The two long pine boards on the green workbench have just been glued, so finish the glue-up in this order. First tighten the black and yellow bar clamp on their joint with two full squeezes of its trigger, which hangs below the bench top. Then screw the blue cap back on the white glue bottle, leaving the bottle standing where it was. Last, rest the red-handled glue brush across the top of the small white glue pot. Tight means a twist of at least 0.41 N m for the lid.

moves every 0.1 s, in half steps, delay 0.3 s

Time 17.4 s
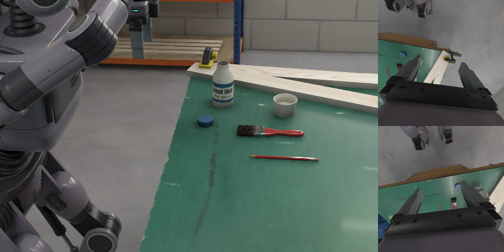C531 R473657613500600500513499599094e454622546 L480639704500600500512500599094e417612727

hold
R502504499501502502500 L502508506503500497500
R503508497504508502500 L506522510507502496500
R503516495510514502500 L512546524513506494500
R505524493515522506500 L518568537522508489500e484520519
R508528494519526507500 L522584544527510485500e477522519
R508528494522528507500 L523590549528512484500e482530526
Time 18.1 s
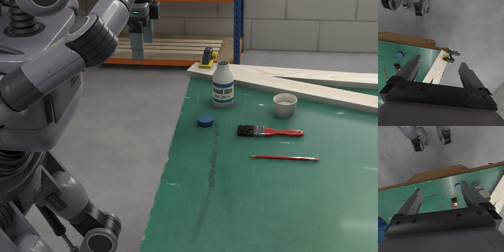C531 R473658613499600504519496598094e454623544 L481644707503600506514494599094e416614729

R506528492522528507500 L523594549528514484500e487540532
R508526494522528507500 L521594550528514484500
R508524494522528507500 L521592550528514487500
R506524495523528509500 L521590550528514487500
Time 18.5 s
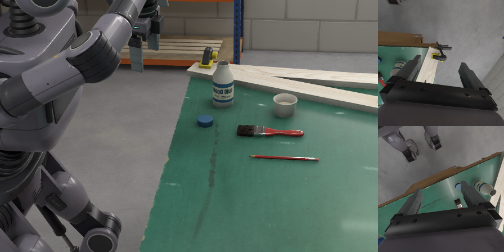C531 R475664611497598518536485592094e456627536 L485661715514596522519475595094e413618732

R507524496523528509500 L520592548527516485500
R507522496523526509500 L519592547527516485500
R507520496525526508500 L519592547525518484500
R506520495525526508500 L519590544525520484500
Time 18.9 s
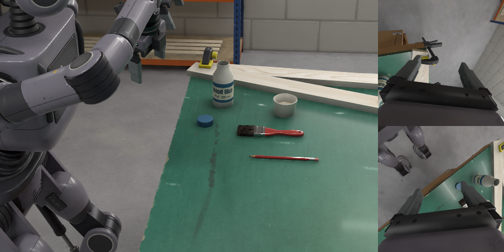C531 R476669610497594535555473579094e456633526 L490681726527588539526454585094e412628739

R506518495525526508500 L518590543525520484500
R507518496525526508500 L516592544523522483500
R509518495523526509500 L516588541521524482500
R509518495525526511500 L517584538520524480500
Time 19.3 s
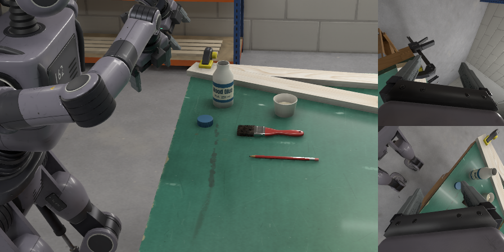C531 R478674609501584554572463558094e454642513 L495703737545574550531434569094e412636742

R509516495526524509500e480528461 L517582533519524482500
R509516495526524509500 L517578530517526480500
R508516494526524509500 L515574527516526479500
R508518494526524509500 L515570524514526480500
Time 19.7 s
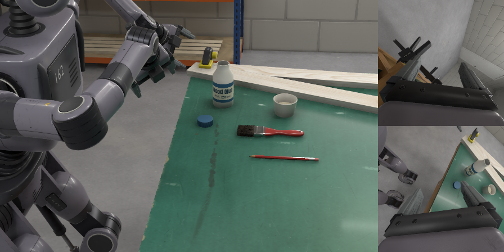C531 R480677608506575566583459538094e451647507 L498719743561561550533423555094e413641744

R509518495526524509500 L517566520513526478500
R510518494525524511500 L516564515513526478500
R509518492526524512500 L516560513512526477500
R509518489527524511500 L516558510512526477500
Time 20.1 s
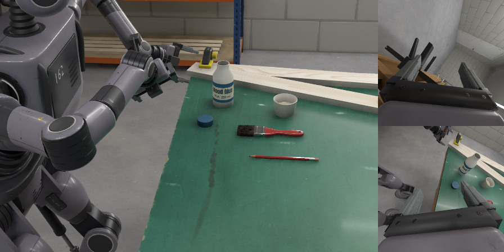C531 R482681607516560579591460512094e445655497 L502737748580544541529412538094e418656747

R509518489527524511500 L515556506511528475500
R512518490526524512500 L515554503511526475500
R511520488526522512500 L515550503511524475500
R511522488526522512500 L514548501509524474500
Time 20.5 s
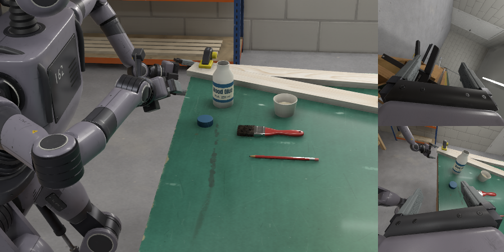C531 R483685605525547585594466491094e441659493 L505748750591529529521406527094e420668746

R511524485527522514500 L510538499507520478500
R511522485527520514500 L507526499505514488500
R511524482526520515500 L506512500503506495500
R511526482524520513500 L503506500500502497500
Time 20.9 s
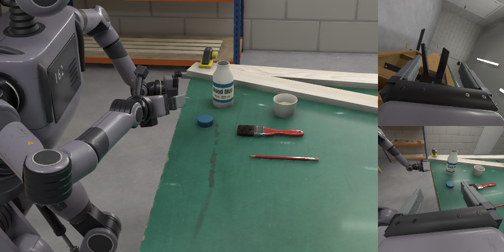C531 R486690602537531588593481468094e436669488 L508760751599508511506402518094e422691740

R511522485520518512500
R508516488515512508500
R505510493507506505500
hold
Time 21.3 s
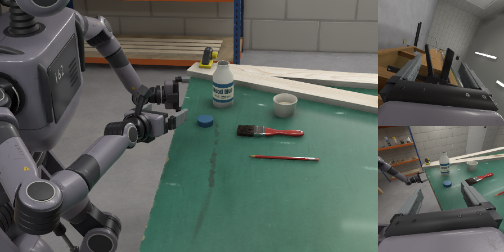C531 R488695599546520587589495454094e430681487 L508762751600505508504401517094e423694739

hold
L501500502
L510502502
L524504503
L539508509
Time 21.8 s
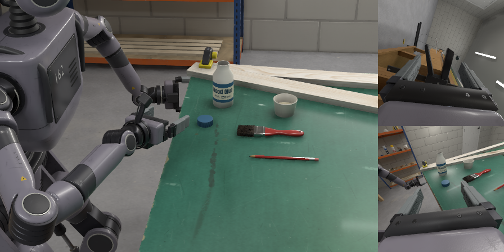C531 R489696598549518585587500451094e427688488 L508762751600505508504401517094e423694739

L549510511
L547508510
L541506508
L529504507
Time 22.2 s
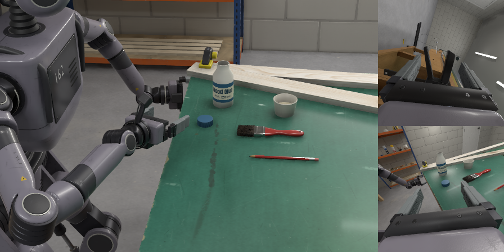C531 R489696598549518585587500451094e427688488 L513763752600505508503401517094e425697737

L519502504503500500460
L510498502504500499460
L503492503507500499460
L501488504509500498500
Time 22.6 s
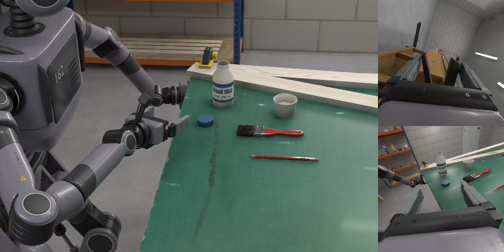C531 R489696598549518586587500451094e427688488 L522764754600505508503401516094e431703732

L500490503510500499490
L500496503512500498490
L501488504513500497490
L501482504510500497490
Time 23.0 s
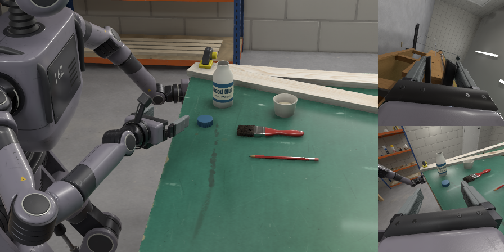C531 R488696597549518586587500451094e427688488 L523761754600503508502401511067e431702732

L501476504509500495490
L500476506506498495490
L500474506506498495490
L500474506505500496490
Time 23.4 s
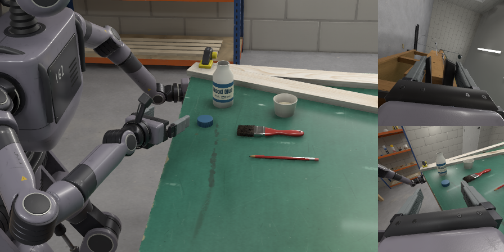C531 R489696598549518585587500451094e427688488 L523761754600503508503400505066e430701733

hold
hold
hold
hold
hold
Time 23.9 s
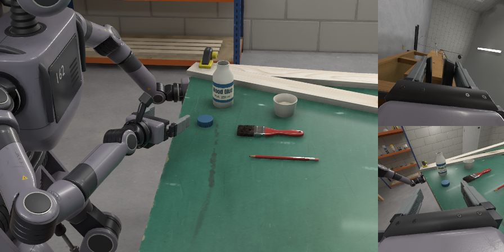C531 R489696598549518585587500451094e427688488 L523761754600503508503400504065e430700733

L500478506502498496490
L500478506502498496490
L501480504502500496490
L501480504502500496490
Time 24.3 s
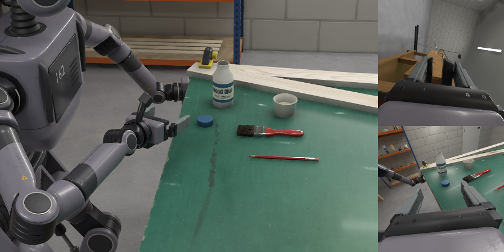C531 R489696598549518585587500451094e427688488 L523760755600503508502400503060e430700734

L501480504502500496490
L499496498500500500500
hold
hold
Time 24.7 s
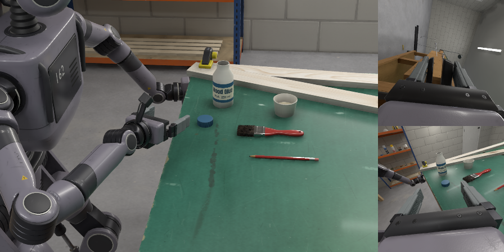C531 R489696598549518585587500451094e427688488 L523760755600503508502400503060e430700734

hold
L500498500
hold
hold
hold
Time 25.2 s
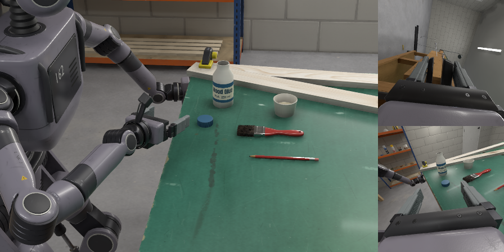C531 R489696598549518585587500451094e427688488 L523760755600503508502400503059e430700733

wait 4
L500498500500500500534
hold
hold
hold
L500496503
hold
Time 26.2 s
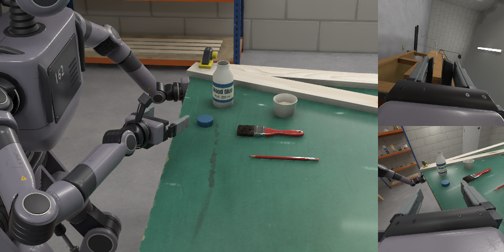C531 R489696598549518586587500451094e427688488 L523761754600503508503400503069e430700733

L498500501
L499508498492500499500
L497518497480500501500
L498520494481500503500
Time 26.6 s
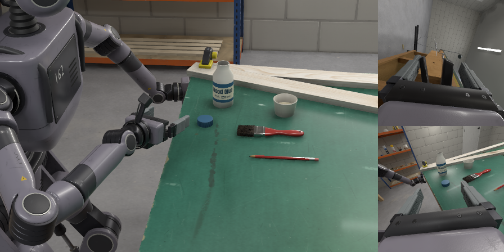C531 R489696598549518586587500451094e427688488 L523760754600503508502400504094e430700733

L498514494488500502460
L499504496497500500460
L500496500504500499460
L500490503509500498460
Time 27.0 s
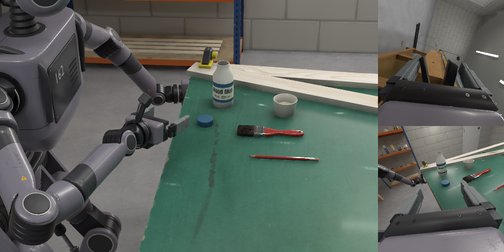C531 R489696598549518585587500451094e427688488 L523763754600504508503401514094e431702732

L500492503512500498490
L500492503514500498490
L501488504519500497490
L501482504519500497490
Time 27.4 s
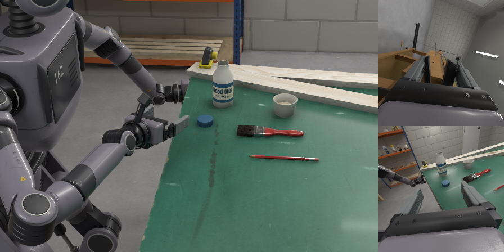C531 R488696598549518586587500451094e427688488 L523762754600503508502401513071e431702732

L501478507515500496490
R499498498 L501478507510498494490
L501476507510498494490
L501476507510498494490
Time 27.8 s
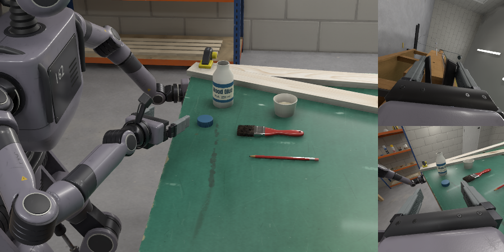C531 R489696598549518585587500451094e427688488 L523761754600504507503400507067e430700733

hold
hold
L501478507509498495490
L501478507509498495490
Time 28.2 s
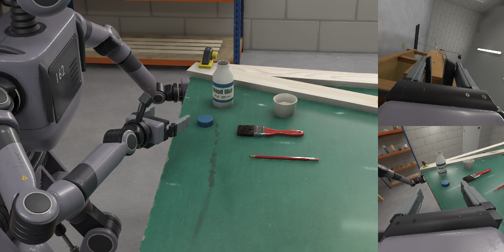C531 R489696598549518585587500451094e427688488 L523761754600504507503400507067e430700733

L500478506509498495490
hold
hold
L501474507
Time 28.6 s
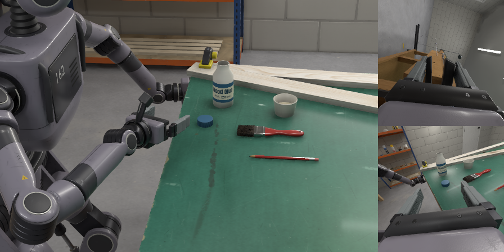C531 R489696598549518585587500451094e427688488 L523761754600503507503400506065e430700734

L501470507
L501468507
hold
hold
L501464507
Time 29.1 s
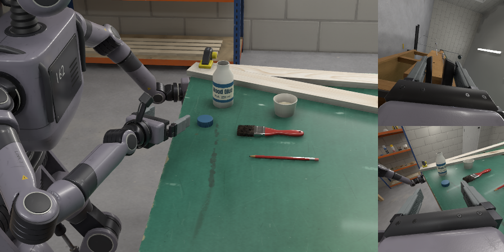C531 R489696598549518585587500451094e427688488 L523761754600503508503400506064e430700734

L501460510
hold
hold
L501456510
L501452510
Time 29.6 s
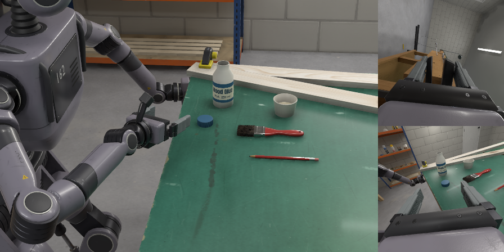C531 R489696598549518585587500451094e427688488 L523761754600503508503400505064e429699734

hold
L502452512
hold
L502452512502500493490
hold
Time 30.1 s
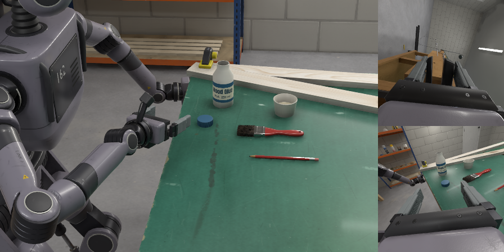C531 R489697598549518585587500451094e427688488 L523761754600504508504400504063e429699735

hold
L497492497500500500500
hold
hold
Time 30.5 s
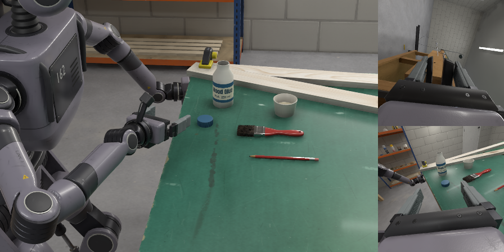C531 R489696598549518585587500451094e427688488 L523760754600504507504400503061e429699735

hold
L499496498
hold
hold
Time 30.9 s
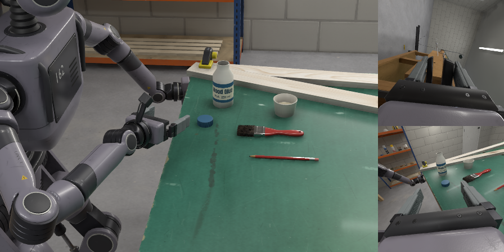C531 R489696598549518585587500451094e427688488 L523760754600504508504400503062e430699734

hold
L499498498
hold
hold
hold
hold
L500498500500500500532
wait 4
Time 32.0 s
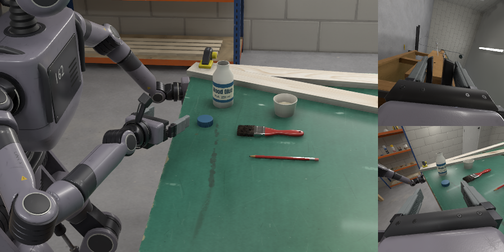C531 R489696598549518586587500451094e427688488 L523761754600504507504400503062e430700734

hold
L498500501496498495500
L498508501486498496500
L497514500482498500500
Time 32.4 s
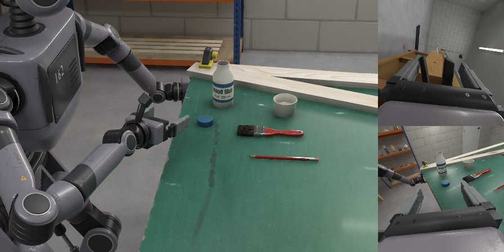C531 R489696598549518586587500451094e427688488 L523761754600504507504400504094e430700734

L493510498486500502500
L479508494491500502500
L457506489495498504500
L447504490494492508500
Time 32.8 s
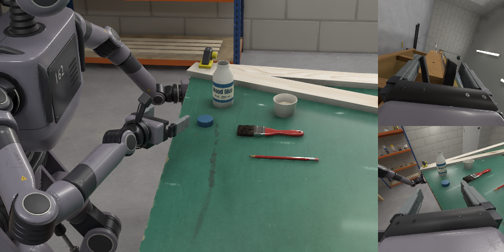C531 R489696598549518586587500451094e427688488 L523762754600504508503401512094e430701733

L449504493489488515500
L459504492484484519500
L471502493484480521500
L478502493483478523500
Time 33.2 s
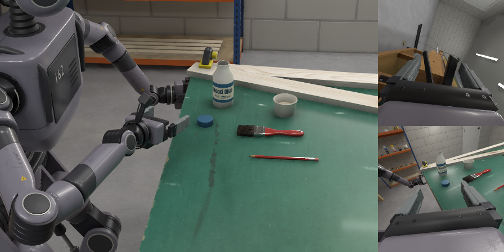C531 R489696598549518586587500451094e427688488 L516763753599507510505402518094e426698736

L478498493481478524500
L475494492481478524500
L474490491481478524500
L474488488481476524500
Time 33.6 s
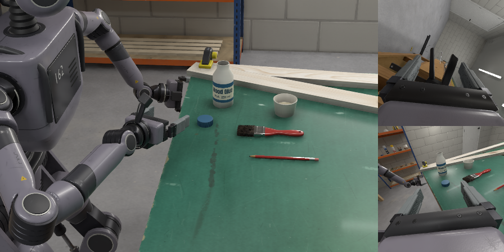C531 R489696598549518586587500451094e427688488 L509764751594524522516406531094e422688742

L473482486481476524500
L471480485481478524500
L472476482480478522500
L470472481478478524500
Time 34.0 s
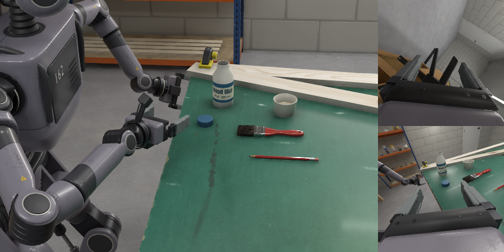C531 R489696598549518586587500451094e427688488 L503762749584544533526415547094e421677745

L469466476478476524500
L468462472480476522500
L467460467480478522500
L470454465480478522500
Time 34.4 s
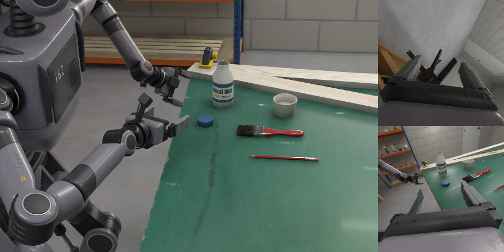C531 R489696598549518586587500451094e427688488 L497757745569562538530428563094e420666746

L471450459477478522500
L471446451477478522500
L472440445478478524500
L475436437478478524497
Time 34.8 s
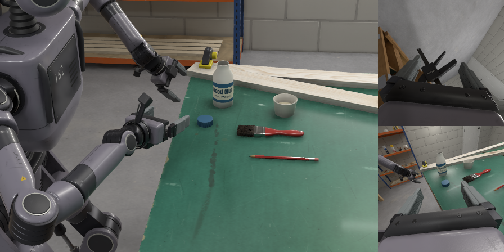C531 R489696598549518586587500451094e427688488 L490746737548579537529446579094e417654746

L479432429478478521500
L485430421478480521482
L491432416480482520500
L499436412480484517476
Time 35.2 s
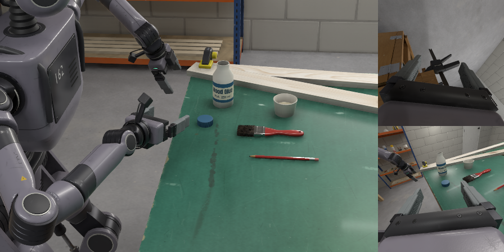C531 R489696598549518586587500451094e427688488 L484735727531590531524462589094e416650746

L505440410483486514500
L512444406485488513500e597624465
L521450404486490512500e612596447
L527454401488494510500e614548440
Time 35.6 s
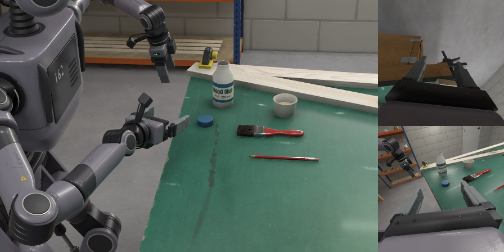C531 R489696598549518586587500451094e427688488 L482719706514597518515480597070e425668745

L530462399491496508500e607506441
L535466399492496506500e599482440
L538472400492496506500e589472438
L541478400493498504500e579464436
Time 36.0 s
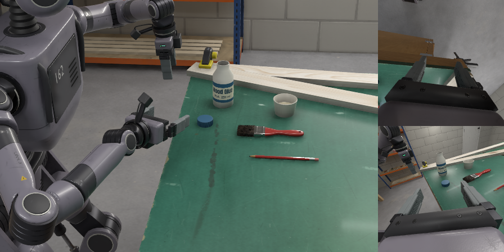C531 R489696598549518585587500451094e427688488 L485709688505599510511490599070e442680737

L544482400494500502500e571458435
L548486402494502502500e562450434
L551492402494502500500e555448429
L552496404494502500500e549446427
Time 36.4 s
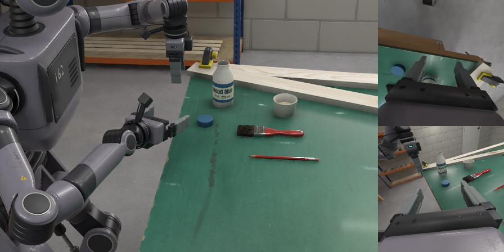C531 R489696598549518585587500451094e427688488 L494703664500600505509495599070e465672720

Re500498500 L553498408496504498500e540454424
L548500420496504498500e533474428
L534504445e521494448
L520502468
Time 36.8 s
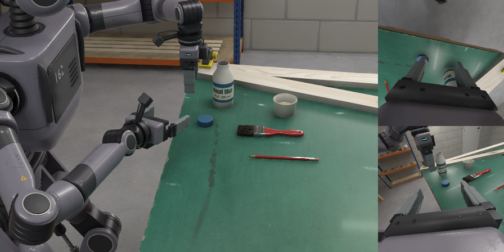C531 R489696598549518585587500451094e427688488 L504701643499600502511498599070e476661703

L510502487
L503502495
hold
L500500500
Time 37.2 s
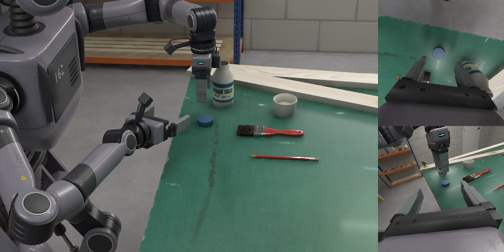C531 R489696598549518586587500451094e427688488 L510701633500600501512499599070e478660696

hold
hold
L500516500
L500536497
L500558497
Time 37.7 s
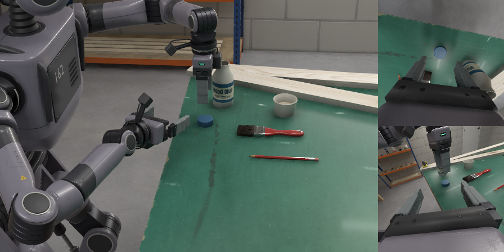C531 R489696598549518585587500451094e427688488 L511702633500600500512500599070e479660695

L502570496
L500568497
L500556497
L500538500
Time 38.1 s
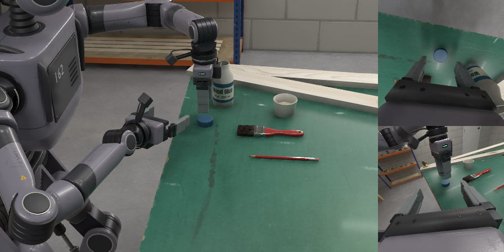C531 R489696598549518586587500451094e427688488 L511711632500600500512500599070e479664695

L500524500499500498460
L500512500500500500460
L500504500500500500460
hold
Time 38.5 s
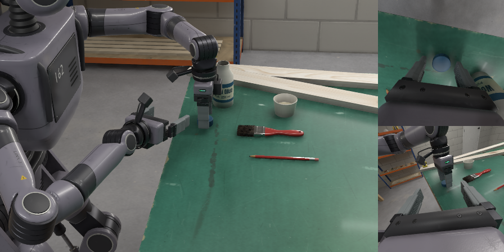C531 R489696598549518586587500451094e427688488 L511721632500600500512500599070e478670695

L500500500500500500460
L500500500500500500490
L500500500500500500490
L500500500500500500490
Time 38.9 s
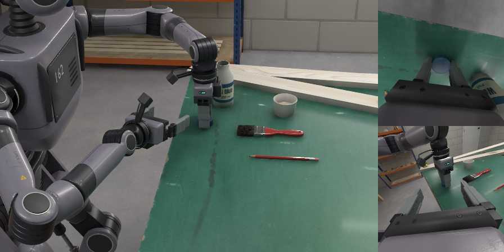C531 R489696598549518586587500451094e427688488 L511722632500600500512500599043e478670696

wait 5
L501484502500496500500
L501464502500490500500e501480502
L501436504500482500500e501466504
L501414507500474500500e503458500
L505400509500470500500e500450500
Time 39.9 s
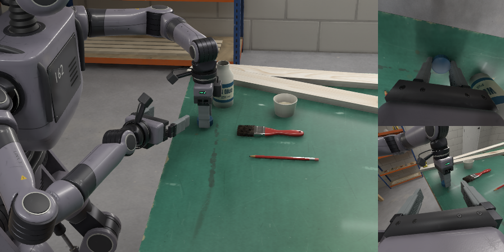C531 R489696598549518586587500451094e427688488 L511721632500600500511500599043e478670696

R501500502 L505398512500468500500e499444498
R506502510 L507402518500468500500e494436502
R515504524 L511410525501466502500e490430503
R526510546 L518428537501464502500e487438509
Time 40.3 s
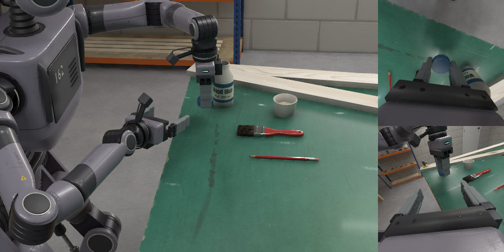C531 R489696598549518586587500451094e427688488 L512704633500600500494500600043e478661696

R535512562 L524444547500462500500e486456514
R542516574 L529462559500462500500e483466523
R546516579501502502500 L532474565500464500500e481474527
R546516582 L534484568500466500500e484486527
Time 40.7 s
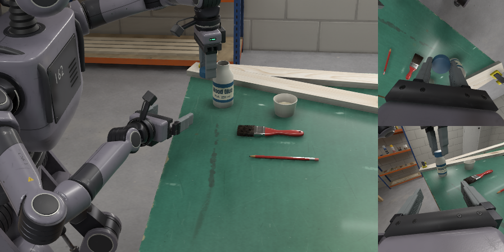C531 R493698605548518586587500451094e434694496 L515684640500600501466499594043e476646698

R546516582 L533490567499468498500
R546516582 L527494553502474499500
R546516582 L517496535502484499500
R545514577 L509498516500492500500
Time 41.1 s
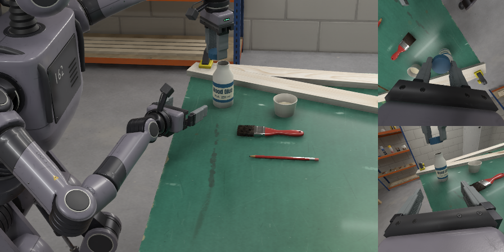C531 R501701619549518585587501450094e443700509 L521679652500600500445500583043e473642702

R541514570
R530512551
R519506531 L499500498
R509502513
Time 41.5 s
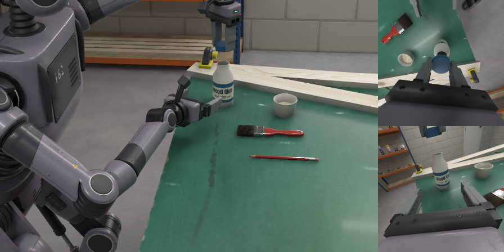C531 R511704637549518585587501450094e451702526 L525678660500600500434500575043e472642705

R504500505
hold
hold
R500500500
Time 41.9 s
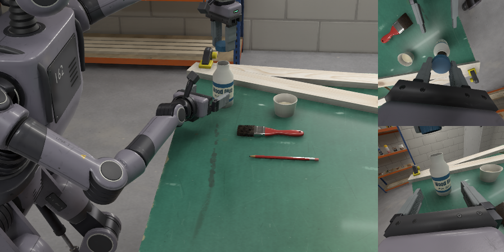C531 R516706645549518585587500450094e454701535 L525678660500600500434500575043e472642705

hold
R501502502 L500500500500498500500
R507506515 L500500500500482500500
R516512528e513488528 L500500500500464500500
R526516546e519478547 L500500500500446500500
R532518557 L500500500500432500500
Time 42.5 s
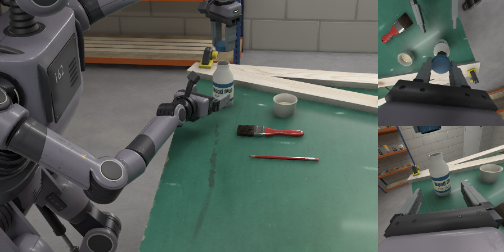C531 R517706645549518585587500450094e454701535 L525678660500600500432500574043e472642705

R531514558 L500500500500426500500
R526510549 L500500500500430500500e497492500
R520504536 L500500500500446500500
R514500522 L500498500500464500500
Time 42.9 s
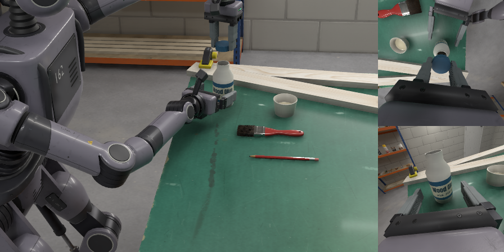C531 R522709655549518585587500450094e458697545 L525678660500600500408500539043e472642705

R508498509 L500500500500482500500
L500500500500494500500
R500500500
R500500500500500500460
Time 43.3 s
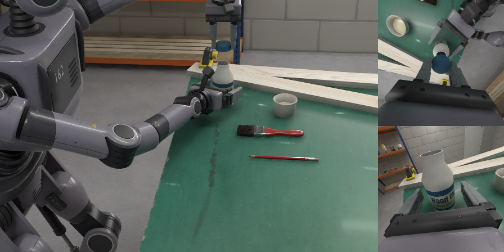C531 R526710662549518585587500450094e460691555 L525678660500600500400500504043e472641704

R500500500500500500460
R500500500500500500460
R500500500500500500460
R500500500500500500460
R500500500500500500490
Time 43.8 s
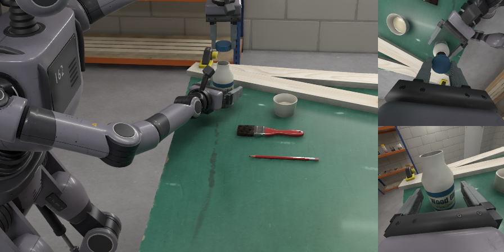C531 R526710662549518585587500450092e461690555 L525678660500600500400500503043e472641705

R500500500500500500490
R500500500500500500490
hold
hold
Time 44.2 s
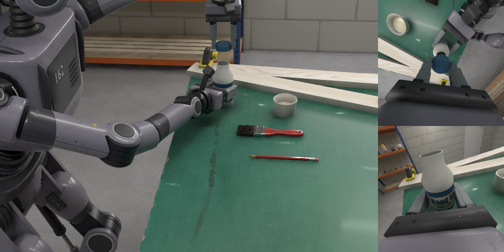C531 R526710662549518585587500450059e461690555 L525678660500600500400500504043e472641705

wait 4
L501514502
L500528503
L498542504
L498544504
L500540503
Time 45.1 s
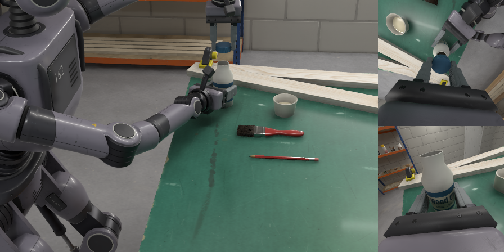C531 R526710662549518585587500450059e461690555 L525681660500600500400500503043e472643705

L500530500
L500524500
L500520500
L500514500
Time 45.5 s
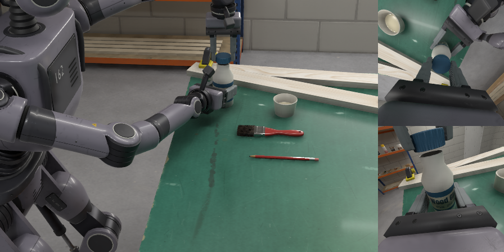C531 R526710662549518585587500450059e461690555 L525688661500600500400500504043e472646707

L500510500
hold
hold
L503506500500526500500
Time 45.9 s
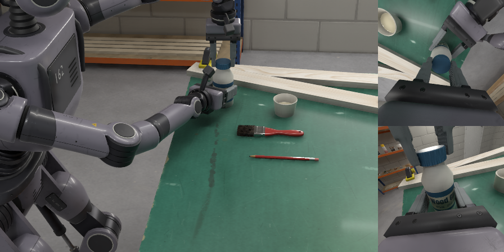C531 R526710662549518585587500450059e461690555 L525692661500600500400500504043e472648708

L503506500500558500500e498498501
L503506500500586500500
L503506500499602498500
L502506499500610500500
L502506499500612500500e500504500
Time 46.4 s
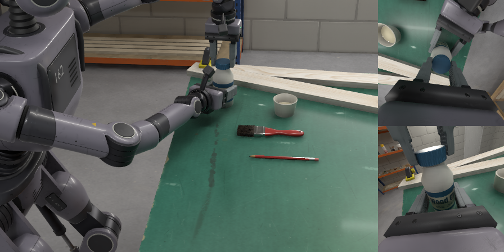C531 R526710662549518585587500450059e461690555 L525692661500600500405500530043e472648708

L502506499500614500500
L502506499500614500500
L502506499500614500500
L502506499500612500500e500502500
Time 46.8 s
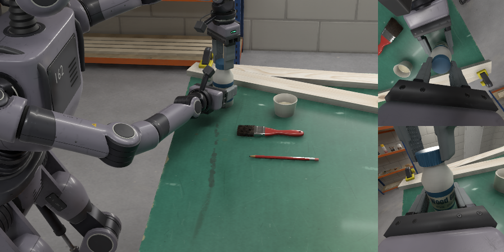C531 R526710662549518585587500450059e461690555 L525692661500600500464500593043e472649708

L502506499500614500500
L502506499500614500500
L502506499500614500500
L502506499500612500500e502500499
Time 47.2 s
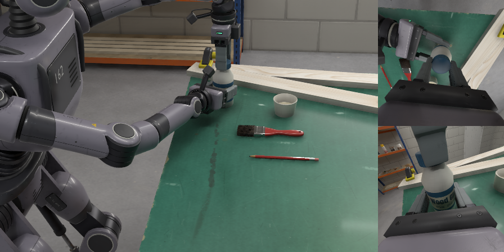C531 R526710662549518585587500450059e461690555 L525692660500600500544500590043e472650708

L499506498500612500500
L499506498500614500500
L500506500500614500500
L500506500500612500500
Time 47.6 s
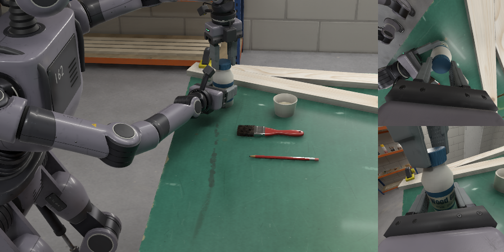C531 R526710662549518585587500450059e461690555 L525692660500600500596500529043e472650708

L500506500500614500500e502498499
L500506500500612500500
L500506500500604500500
L500506500500592500500
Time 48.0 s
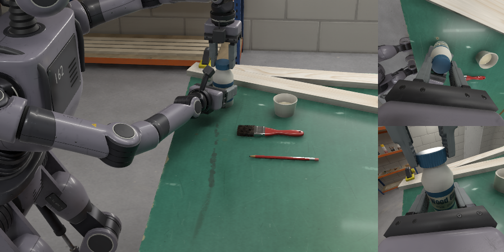C531 R526710662549518585587500450059e461690555 L525693660500600500586500450043e472651708

L500504500500578500500
L500504500500566500500
L500504500500554500500
L500504500500546500500e498494501
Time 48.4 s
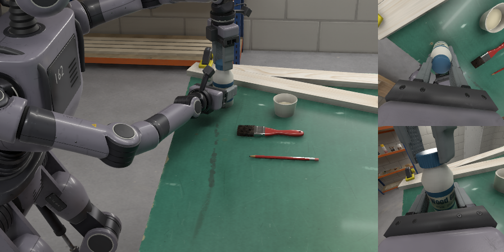C531 R526710662549518585587500450059e461690555 L524693660500600500542500409043e472652708

L500504500500538500500
L500504500500530500500
L497504500
hold
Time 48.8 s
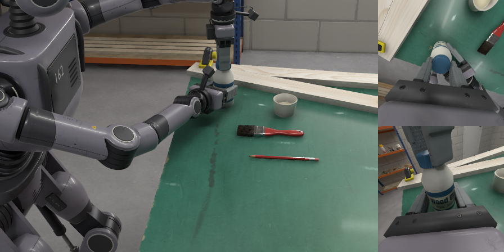C531 R527710662551518584586500449059e460692556 L525693661500600500506500400043e472652708

L497504500500508500500
hold
hold
R500500500500500500500 L500500500500500500500
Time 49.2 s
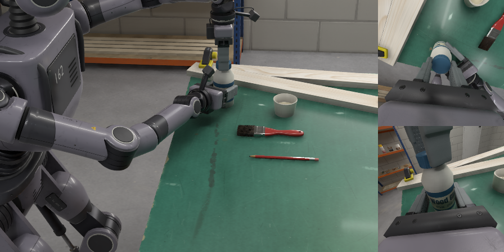C531 R527710662551518584586500448059e460693556 L525693661500600500501500400043e472652708

hold
hold
hold
hold
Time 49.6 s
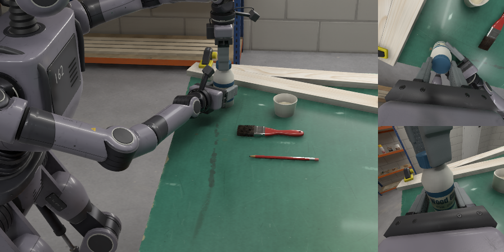C531 R527710662551518584586500448059e459693556 L525693661500600500501500400043e472652708

R500500500500500500535 L500500500500500500525
hold
hold
hold
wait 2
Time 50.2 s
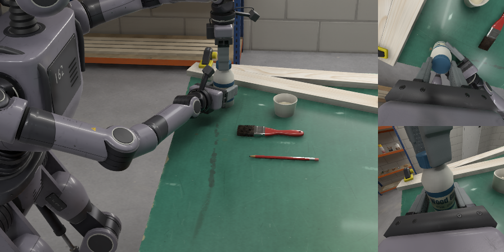C531 R527710662551517584586500448086e459693556 L525693661500600500501500400066e472652708

R497500497500498500500 L500498500500502500500
R490500485500496500500 L500488497500504500500
R478498468501496502500 L504476492502506499500
R466494445 L515458477502506493500
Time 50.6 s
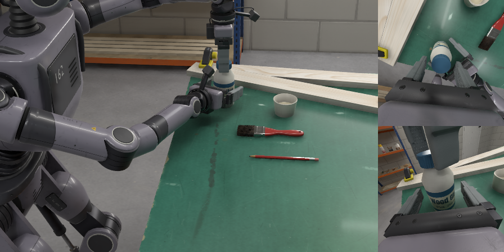C531 R527710662551518584586500448094e459693556 L525693661500600500501500400068e472652708

R459490427 L530452459501506486500
R456486417 L544462434500508479500
R453484414 L551484418499510474500
R453482414e466514408 L546512412499510474500
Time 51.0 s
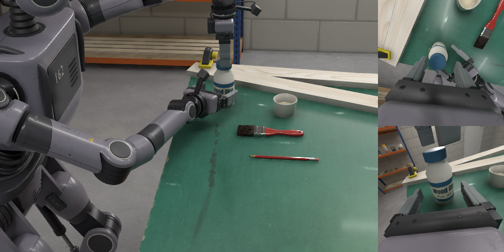C531 R520709651549518585587500450094e456699542 L528685656505600500496500400068e474648703

R452482415e468502409 L538536412499508477500
R453484419e464496415 L528556416499506480500
R459484427e465492425 L521568419498506486500
R470488446e475490445 L516572423497504490500
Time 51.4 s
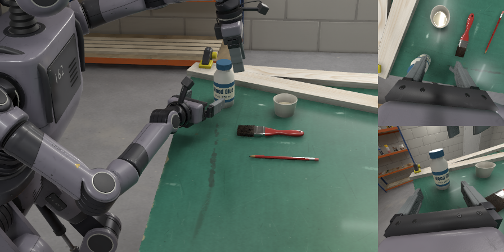C531 R511706635549518585587500450094e451703528 L536685640521598499490501400068e477647694

R481494469e484492466 L515566435498502494500
R492498488 L511548451497502497500
R497498497 L505528469
L502514487499500498500
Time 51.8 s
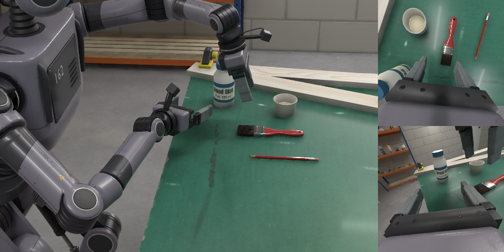C531 R503703621549518585587500450094e443702511 L541700622530595497487501401068e481655681

L502504496
hold
hold
L506514498
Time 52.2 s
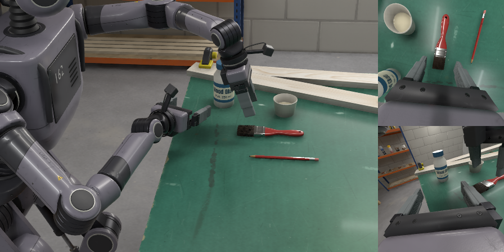C531 R503702621549517585587500450094e443702510 L542704618531595496486500401068e482657677

L513530500500498500500
L520550499
L524560498500498500500e500522482
L523560496500498500500
L519548497
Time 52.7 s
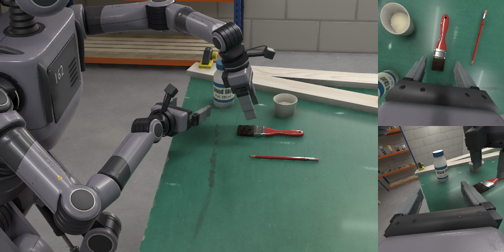C531 R503702621549517585587500450094e443702510 L543707617531595496487500401068e482658676

L512534498
L507520499500500500460
L503510500500500500460
L500504500500500500460
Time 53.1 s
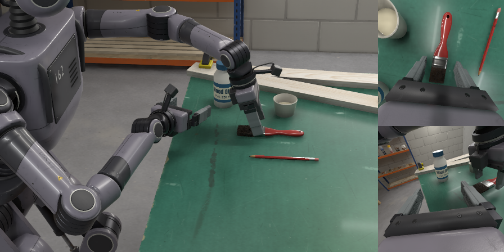C531 R503702621549518585587500450094e443702510 L548719617530595497488500401068e482663672

L500502500
L500500500500500500460
L500500500500500500460
hold
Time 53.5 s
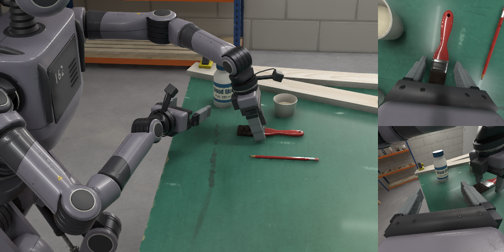C531 R503702621549517585587500450094e443702510 L549722617531595497488500401050e482665670

L500500500
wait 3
L501488502
L501472504
L505450512
L508434519
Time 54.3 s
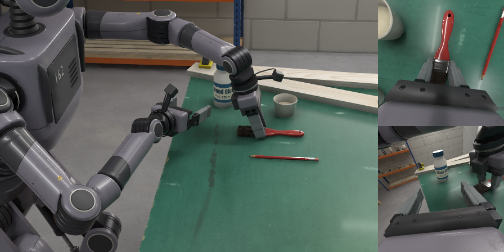C531 R503702621549517585587500450094e443702510 L549721617531595497488500401039e482665671

L514430535
L521442550
L527464566
L533484577
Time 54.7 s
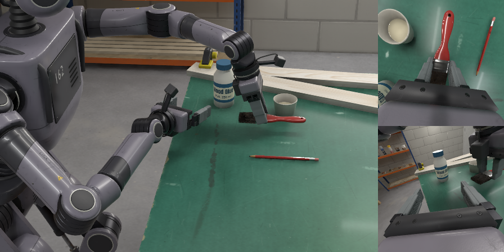C531 R503702621549517586587500450094e443702510 L550710620531595497488500401039e482661672

L533498579
L532506572e495500528
L522506554
L513504534
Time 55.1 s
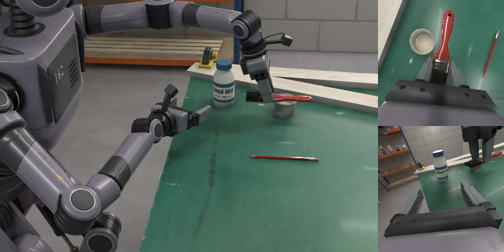C531 R503702621549517585587500450094e443702510 L557704636530595497488500401039e482658679

L507504515
L505500506
hold
hold
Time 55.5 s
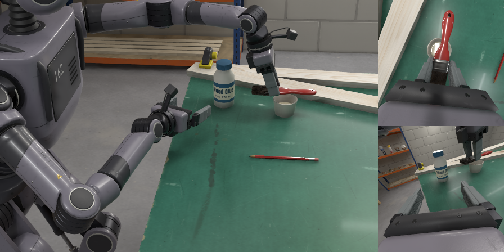C531 R503702621549517585587501450094e442701510 L560705645530595497488500401039e481658682

hold
L504508502
L507516505
L508524506
L508524506
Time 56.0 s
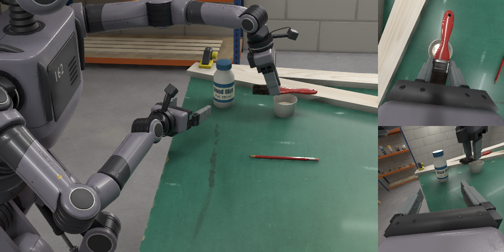C531 R503702621549517586587500450094e442701511 L561705645531595497488500401039e481658682

L505518503
L503510500499500498500
L500504500
hold
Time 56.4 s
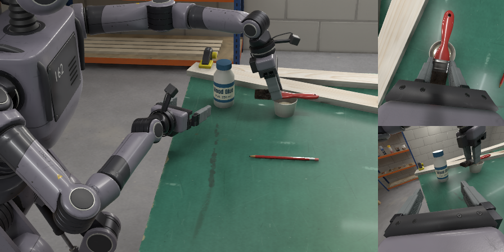C531 R503702621549517585587500450094e442701511 L563710646530595497488500401039e482660681

hold
hold
L500502500500500500526
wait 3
L500500500
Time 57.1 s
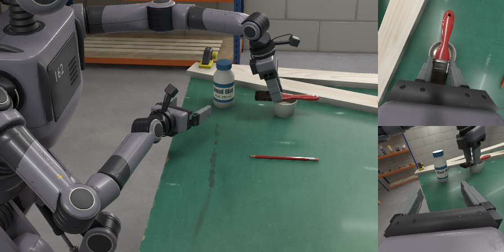C531 R503702621549517585587500450094e442701510 L563710646531595496488500401039e482661681

hold
L497494500
L496484501
L491466502500500500508
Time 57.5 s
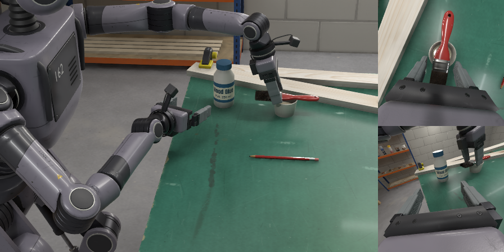C531 R503702621549517585587500450094e442701510 L563711646531595496488500401065e482661681

L488444502
L489426499500500500522
L490418501
L493426501500500500507
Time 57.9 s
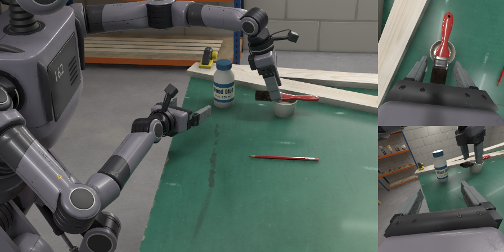C531 R503702621549517586587501450094e442701510 L561704646531595496488500401073e481658683

L496446501
L499470498
L500490500
hold
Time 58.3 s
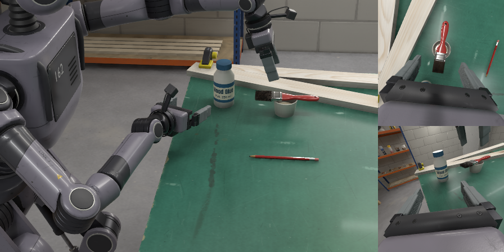C531 R503702621549517586587500450094e442701510 L560690647531595496488500401094e481652683

hold
hold
hold
hold
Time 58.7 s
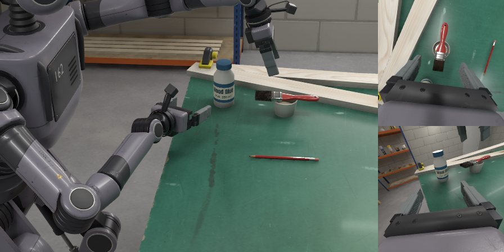C531 R503702621549517585587500450094e442701510 L560687647531595496488500401094e481650682

hold
hold
hold
hold
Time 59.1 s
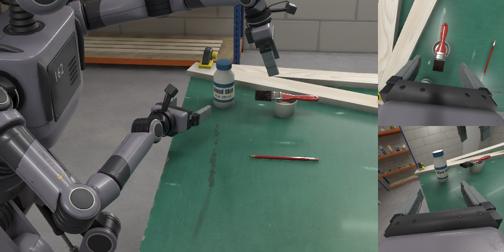C531 R503702621549517585587500450094e442701510 L560687647531595496488500401094e481650682

hold
hold
hold
hold
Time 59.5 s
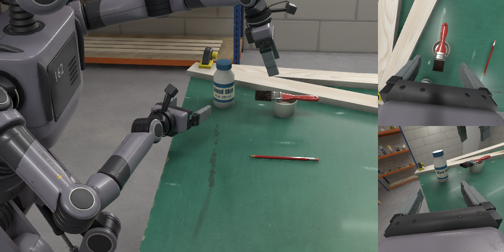C531 R503702621549517585587500450094e442701510 L560687647531595496488500401094e481650682

done
